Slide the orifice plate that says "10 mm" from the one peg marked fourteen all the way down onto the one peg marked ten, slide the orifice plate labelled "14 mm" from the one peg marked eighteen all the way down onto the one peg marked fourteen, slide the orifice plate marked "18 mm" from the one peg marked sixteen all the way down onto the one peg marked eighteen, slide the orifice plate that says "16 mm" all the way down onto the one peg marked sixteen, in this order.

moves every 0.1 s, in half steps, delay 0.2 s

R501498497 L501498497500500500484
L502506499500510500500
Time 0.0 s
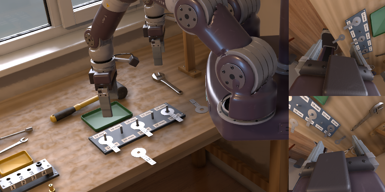C530 R493681630500600500513500599094e513560609 L454680555500600499512501599088e491575521

L500520506500526500485
L498540513500536500500
L496560520500538500484
L496578527503538501500
L497592528503538501485
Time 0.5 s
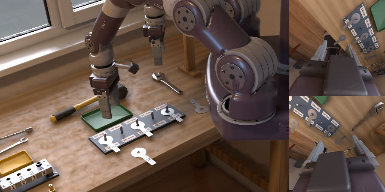C530 R493681630500600500513500599094e513560609 L453689558501600498535501594047e488583525

L497598528501538502500
L496600527501536502500
L496596520503538501500
L499586515503538501500
L501568508503538503500
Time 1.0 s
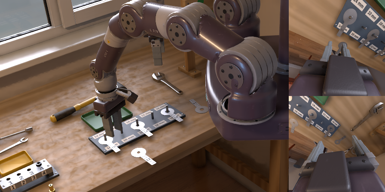C530 R493681630500600500513500599094e513560609 L451715565501600498566501575032e485608532

L501546504503538503500
L500524500503528501500
L500508500
hold
hold
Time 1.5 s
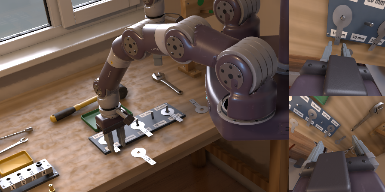C530 R493681630500600500513500599094e513560609 L451727567500600499584500555032e485620532

hold
hold
hold
L503496495
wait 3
L502506499500502500500
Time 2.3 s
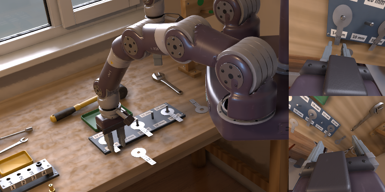C530 R493681630500600500513500599094e513560609 L451727567500600500584500555032e485619532

L501516502
L500520500
L500518500
L502512499
L501506497
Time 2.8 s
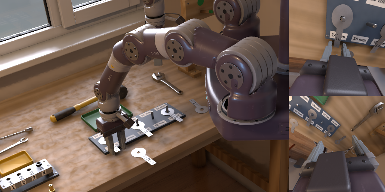C530 R493681630500600500513500599094e513560609 L451731567500600499584500554032e485624532

hold
hold
L502498499500500500468
hold
hold
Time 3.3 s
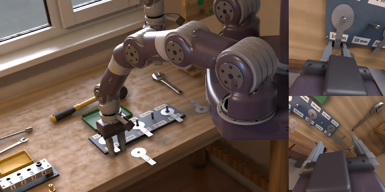C530 R493681630500600500513500599094e513560609 L451732567500600499584500554018e485625532

hold
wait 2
L503492497
L503484497
L501474497
L501468497
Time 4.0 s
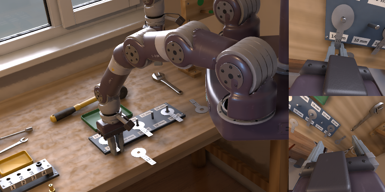C530 R493681630500600499513500599094e513560609 L451731567500600499584500554017e485624532

L501462497
L504460501
L521466512
L541476525
L555488533
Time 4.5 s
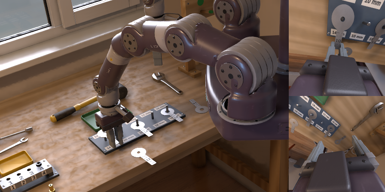C530 R493681630500600499513500599094e513560609 L451722568500600500584500554017e486614533

L557500534
L544510526
L526514515
L510508505
hold
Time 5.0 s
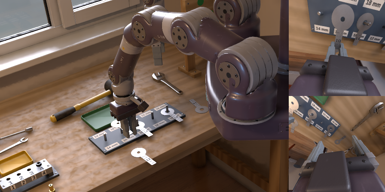C530 R493681630500600499513500599094e513560609 L464722576500600499584501554017e492614539

L501498497
hold
hold
L501500497
L499506498
L499508498
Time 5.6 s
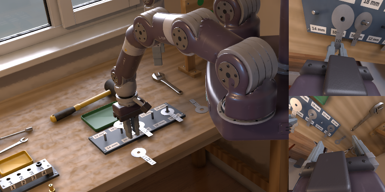C530 R493681630500600499513500599094e513560609 L465723576500600499584500554017e492614539

L501510497
L503516497
L501522497
L501522497
L501522497
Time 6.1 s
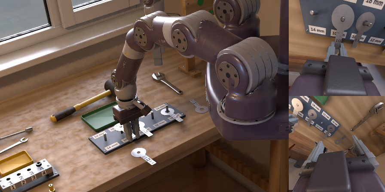C530 R493681630500600500513500599094e513560609 L464728576500600499584500554017e492619539

L501516497
L501510497
hold
hold
hold
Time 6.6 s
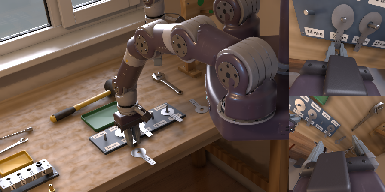C530 R493681630500600500513500599094e513560609 L464732576500600499584500554017e492623539

L502498499500500500515
hold
hold
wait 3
L501480497
L504464499
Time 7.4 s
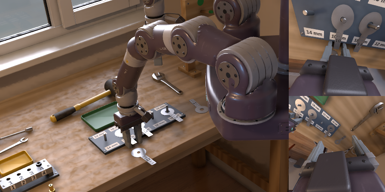C530 R493681630500600500513500599094e513560609 L464732576500600499584500554032e492623539

L520460510
L541468523
L555482533
L557498534
L544508526
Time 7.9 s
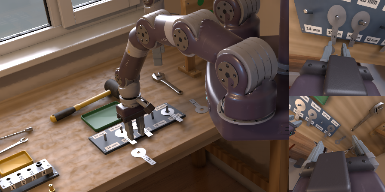C530 R493681630500600500513500599094e513560609 L470724580500600499584500554032e497615542

L528512514
L513508506
hold
L501498497
hold
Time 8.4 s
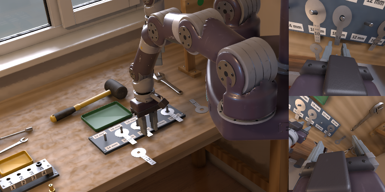C530 R493681630500600500513500599094e513560609 L478726586500600499584501554032e501618545

L501500497
L503508497500498500500
L503516497
L501520497
L501518497
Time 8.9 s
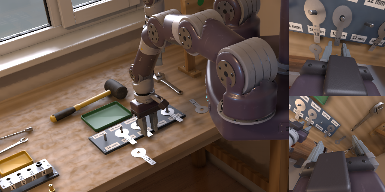C530 R493681630500600500513500599094e513560609 L478729585500600499584500555032e501620545

L503514497
L502506499
hold
hold
L501498497501500502468
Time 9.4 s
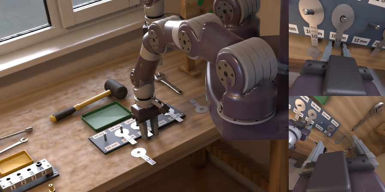C530 R493681630500600500513500599094e513560609 L478732585500600499584500555032e501623545

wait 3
L501498497
hold
hold
L501486497
L501470497
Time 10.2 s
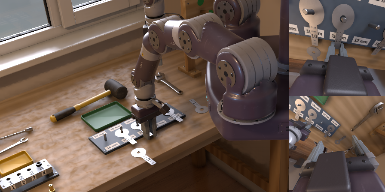C530 R493681630500600499513500599094e513560609 L478732585500600499584501555017e501623545

L501456497
L499448496
L485456486
L469474474
L448486462
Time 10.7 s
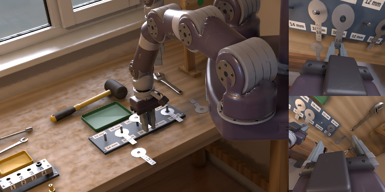C530 R493681630500600499513500599094e513560609 L477722584499600499584501555017e500613544

L435492454
L430496451
L430498451
L440502456
L452508463
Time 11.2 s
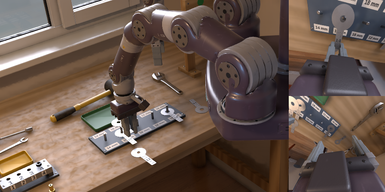C530 R493681630500600500513500599094e513560609 L459720573500600499584500555017e490612536

L467510475
L481510485
L492506494
L501502496501500502500
hold
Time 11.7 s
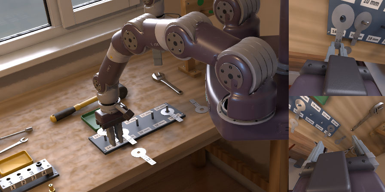C530 R493681630500600500513500599094e513560609 L451723567500600499584501555017e485616532

hold
L501504497
L499512498
L500520500
L502526499
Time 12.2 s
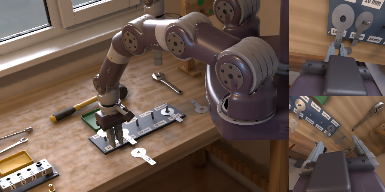C530 R493681630500600500513500599094e513560609 L451725567500600499584501555017e485617532

L503528497
L501524497
L500516500
L502508499
hold
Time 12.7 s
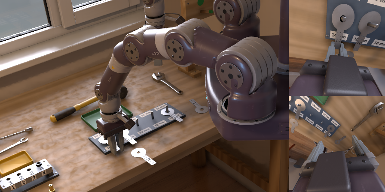C530 R493681630500600500513500599094e513560609 L451731567500600499584501555017e485625532

L501498497
hold
hold
L501498497500500500515
hold
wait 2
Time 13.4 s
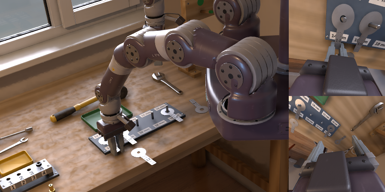C530 R493681630500600500513500599094e513560609 L451732567499600499584501555031e485625532

L502494499
L501480497
L503462497
L506442494
L513428488
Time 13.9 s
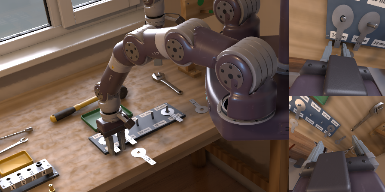C530 R493681630500600499513500599094e513560609 L451728567499600499584501555032e485620532

L522424478
L533428466
L542438459
L543452457
L538466463
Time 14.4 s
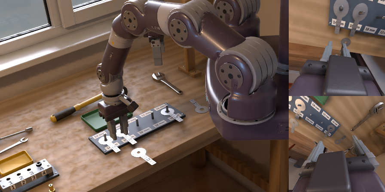C530 R493681630500600499513501599094e513560609 L458708560499600500584501555032e488597530

L530478469
L517488482
hold
hold
hold
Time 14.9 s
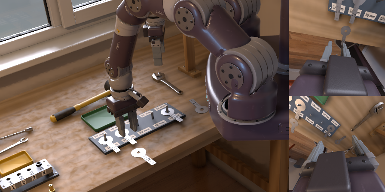C530 R493681630500600499513500599094e513560609 L463704555499600499584501555032e490589527

R507506489500514500488
R512518479500528500475
R517534467500532500500
R521548455500532500488
R525562446501532502500
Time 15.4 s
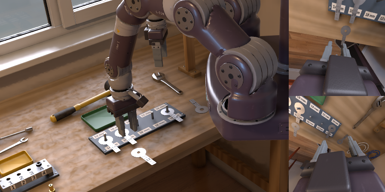C530 R495686626501600499529500596069e512563610 L463704555500600499584501555032e490589527

R527570441501532502487
R530574442500532500500e454564508
R528576445500532500488e452574509
R523580448501532502500e452584507
R523582453501532502500
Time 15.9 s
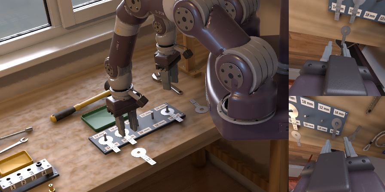C530 R502706611501600500557500582032e501578612 L463704555499600499584501555032e490589527

R518576463501532502500
R513568475501532502500
R508552485500532500500
R504532492500528500500
R503514497501518502500
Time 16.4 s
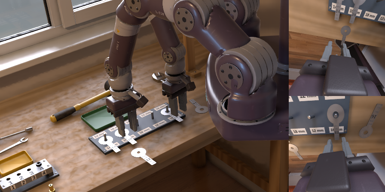C530 R506726603501600500579499561032e492600612 L463704555500600499584501555032e490589527

hold
hold
R501498497
hold
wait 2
R503496497
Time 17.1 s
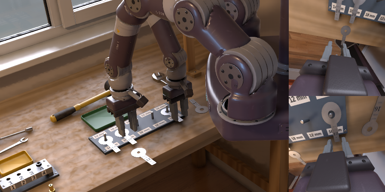C530 R506728603500600500584500554032e491603612 L463704555500600499584501555032e490589527

hold
R501498497
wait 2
R502508499
R502516499500498500500
R501518497
R499516498
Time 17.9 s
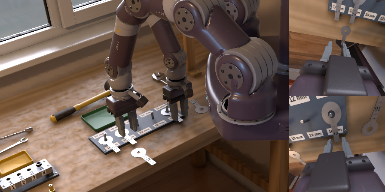C530 R506729603500600500584500554032e491605613 L463704555500600499584501555032e490589527

R501512497
R500506500
hold
hold
R503498497500500500468
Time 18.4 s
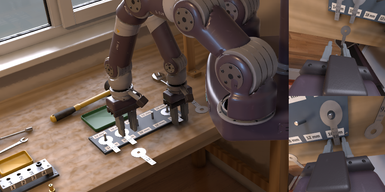C530 R506733603500600500584500555032e491608613 L463704555500600499584501555032e490589527

hold
hold
hold
hold
hold
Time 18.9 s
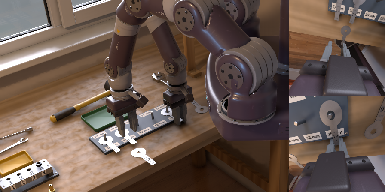C530 R506733603500600500584500555017e491608613 L463704555500600499584501555032e490589527

R501486497
R502472499
R502456499
R499448496
R483458487
R466474473
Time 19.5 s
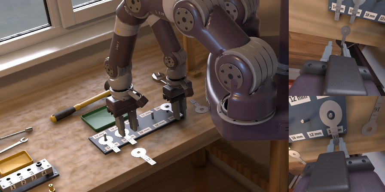C530 R506724603500600500584500555017e492599612 L463704555500600499584501555032e490589527

R448486462
R435492454
R427496450
R429500449
R439504454
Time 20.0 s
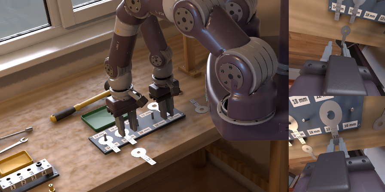C530 R491721593501600501584499555017e484594594 L463704555500600499584501555032e490589527

R450506463
R465510476
R481512485
R491506492
hold
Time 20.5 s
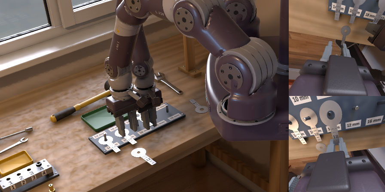C530 R479723585501600500584499555017e480596584 L463704555500600499584501555032e490589527

hold
R501506502
R501514502
R500522500
R501528497
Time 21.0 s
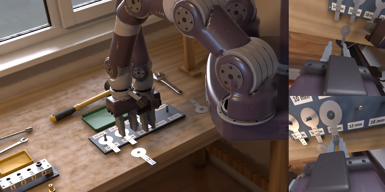C530 R478725585500600500584500555017e479598584 L463704555500600499584501555032e490589527

R501526497
R502524499
R502516499
R501506497
R501502497
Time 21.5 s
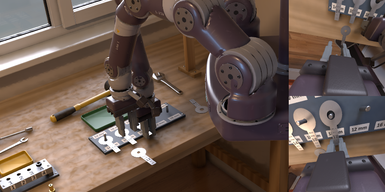C530 R478732585501600500584500555017e478605585 L463704555500600499584501555032e490589527

hold
hold
R501500497500500500515
hold
hold
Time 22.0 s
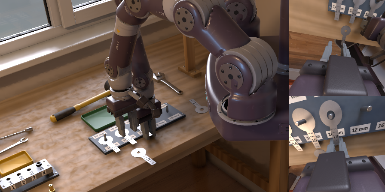C530 R478733585500600500584500555022e478605584 L463704555500600499584501555032e490589527

hold
R504496499
hold
hold
hold
R501482497
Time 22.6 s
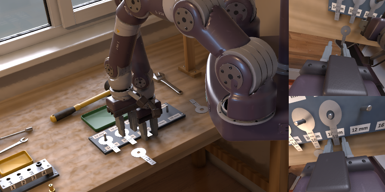C530 R478733585500600500584500555032e478605584 L463704555500600499584501555032e490589527

R502462499500502500500
R509450510499504498500
R522448522497504499500
R540458546497506499500
R555472566497506499500
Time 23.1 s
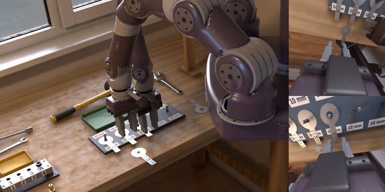C530 R480723587501600499585500553032e481596587 L463704555500600499584501555032e490589527

R562486577499506498500
R564494580499506498500
R565498580499506498500
R565498578499506498500
R565498578499506498500
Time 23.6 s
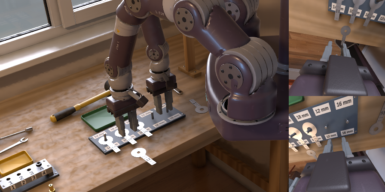C530 R496720608501600496587501548032e493592611 L463704555500600499584501555032e490589527

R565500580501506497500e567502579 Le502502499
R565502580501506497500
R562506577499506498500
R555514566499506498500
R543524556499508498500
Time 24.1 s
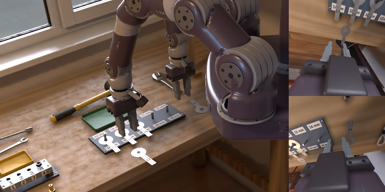C530 R514721629502600494590501544032e513593632 L463704555500600499584501555032e490589527

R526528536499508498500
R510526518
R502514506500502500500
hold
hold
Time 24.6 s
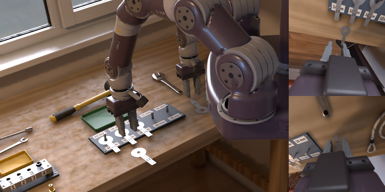C530 R520727637502600493592501539032e520600639 L463704555500600499584501555032e490589527

hold
R503498491500502500500
R508498479500504500500
R512498467
R512496460502504499500e501500485 Le498502501
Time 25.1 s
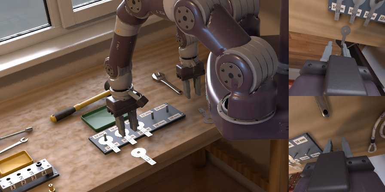C530 R521727635502600493593500538032e520600638 L463704555500600499584501555032e490589527

R512496465
R509498474500502500500
R506498487
hold
hold
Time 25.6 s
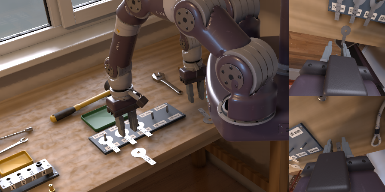C530 R523727628502600494594500535032e519600636 L463704555500600499584501555032e490589527

R501498497
R501498496
R505498488500502500500
R508498480
R512500471500502500500
R515500462500502500500
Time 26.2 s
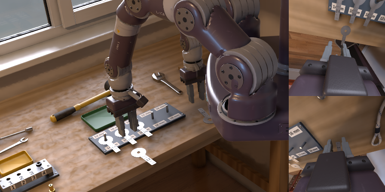C530 R524727626503600493594500535032e519600636 L463704555500600499584501555032e490589527

R514498466500502500500
R509498476500502500500
R504498486
hold
hold
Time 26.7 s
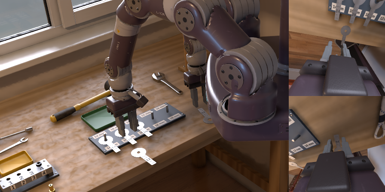C530 R526727619503600493594500533032e518601635 L463704555500600499584501555032e490589527

hold
R503510497501502502495
R503522497
R501526497500500500500
R501524497
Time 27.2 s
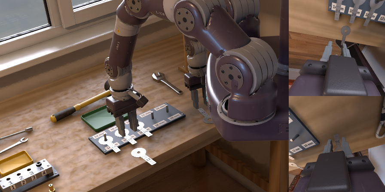C530 R527730619502600493595500532027e519604635 L463704555500600499584501555032e490589527

R501516497
R502506499
R501502497
R501502497500500500495
hold
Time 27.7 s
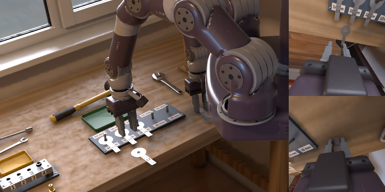C530 R526733619502600494595500533027e518608636 L463704555500600499584501555032e490589527

R501502497498500501495
hold
R501502497500500500495
hold
hold
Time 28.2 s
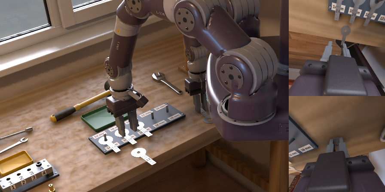C530 R526733619502600493595500532017e518608636 L463704555500600499584501555032e490589527

hold
R501476497
R501456497499492503500
R501466497499454504500
R503486497499416504500
R501496497497398505500
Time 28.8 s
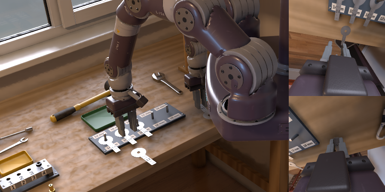C530 R526727618502600493584502554017e519602635 L463704555500600499584501555032e490589527

R500498500498394507500
R502498499498394507500
R501498497498396507500
R501498497498396507500
R501498497498396507500
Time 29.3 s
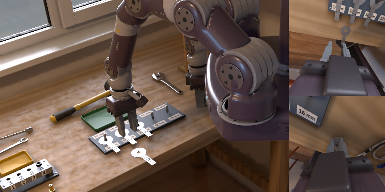C530 R526727619502600493509507599017e519602634 L463704555500600499584501555032e490589527

R501498497498394507500
R502498499500394506500
R502496499500396506500
R501496497498396507500
R501498497498394507500
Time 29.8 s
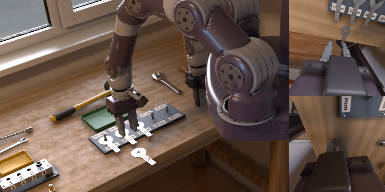C530 R526727619502600493415506553017e520601633 L463704555500600499584501555032e490589527

R499496498498398507500
R491478492502424506500
R478460484506450506500e475464481 Le502500499
R453462465508462506500
R431476449508466506500
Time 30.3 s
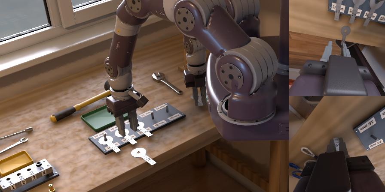C530 R524723617501600496401501486017e517597630 L463704555499600499584501555032e490589527

R423490445506466506500
R432500450506464506500
R451506465508464506500
R472510478508468504500
R488506489503482503500
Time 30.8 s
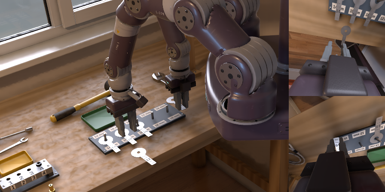C530 R506721605498600504411500453017e497595611 L463704555500600499584501555032e490589527

R497500497501494502500
hold
hold
R500506500
R501514502
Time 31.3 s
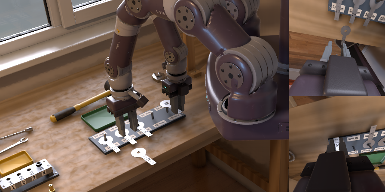C530 R505722604496600505416499446017e495596609 L463704555500600499584501555032e490589527

R503522501
R502526499
R501526497
R501524497
R503516497
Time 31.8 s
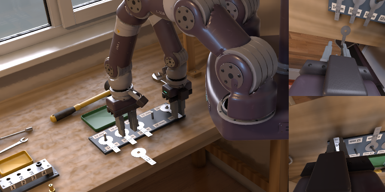C530 R504728605496600505416499446017e494603610 L463704555500600499584501555032e490589527

R504508499
hold
hold
R501500497500498500515
hold
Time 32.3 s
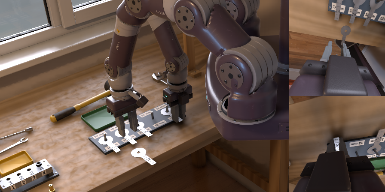C530 R505731605496600505416499446017e494606611 L463704555500600499584501555032e490589527

hold
hold
R501494497
R501480497
R502462499
R507442496
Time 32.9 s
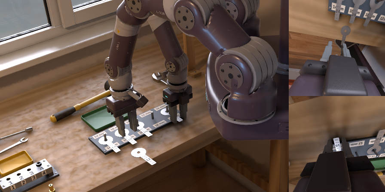C530 R505730605496600505416499445032e494604610 L463704555500600499584501555032e490589527

R513428489
R526426481
R538430473
R546440466
R548452466
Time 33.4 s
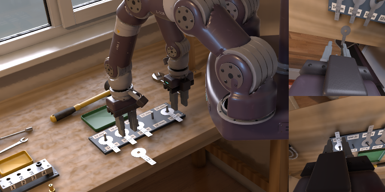C530 R508713602496600505416499445032e499586607 L463704555500600499584501555032e490589527

R543468470
R534480474
R519490486
hold
R503498497
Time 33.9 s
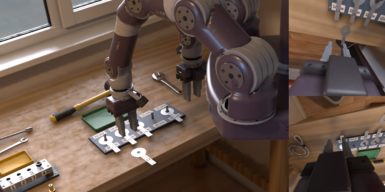C530 R519704595496600505416499445032e502580604 L463704555500600499584501555032e490589527

hold
hold
hold
hold
hold
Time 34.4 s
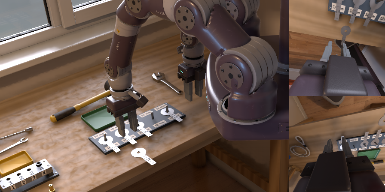C530 R519703595496600505416499445032e503580604 L463704555500600499584501555032e490589527

hold
hold
hold
hold
hold
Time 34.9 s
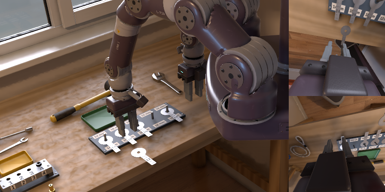C530 R519704595496600505416499445032e502580604 L463704555500600499584501555032e490589527

done
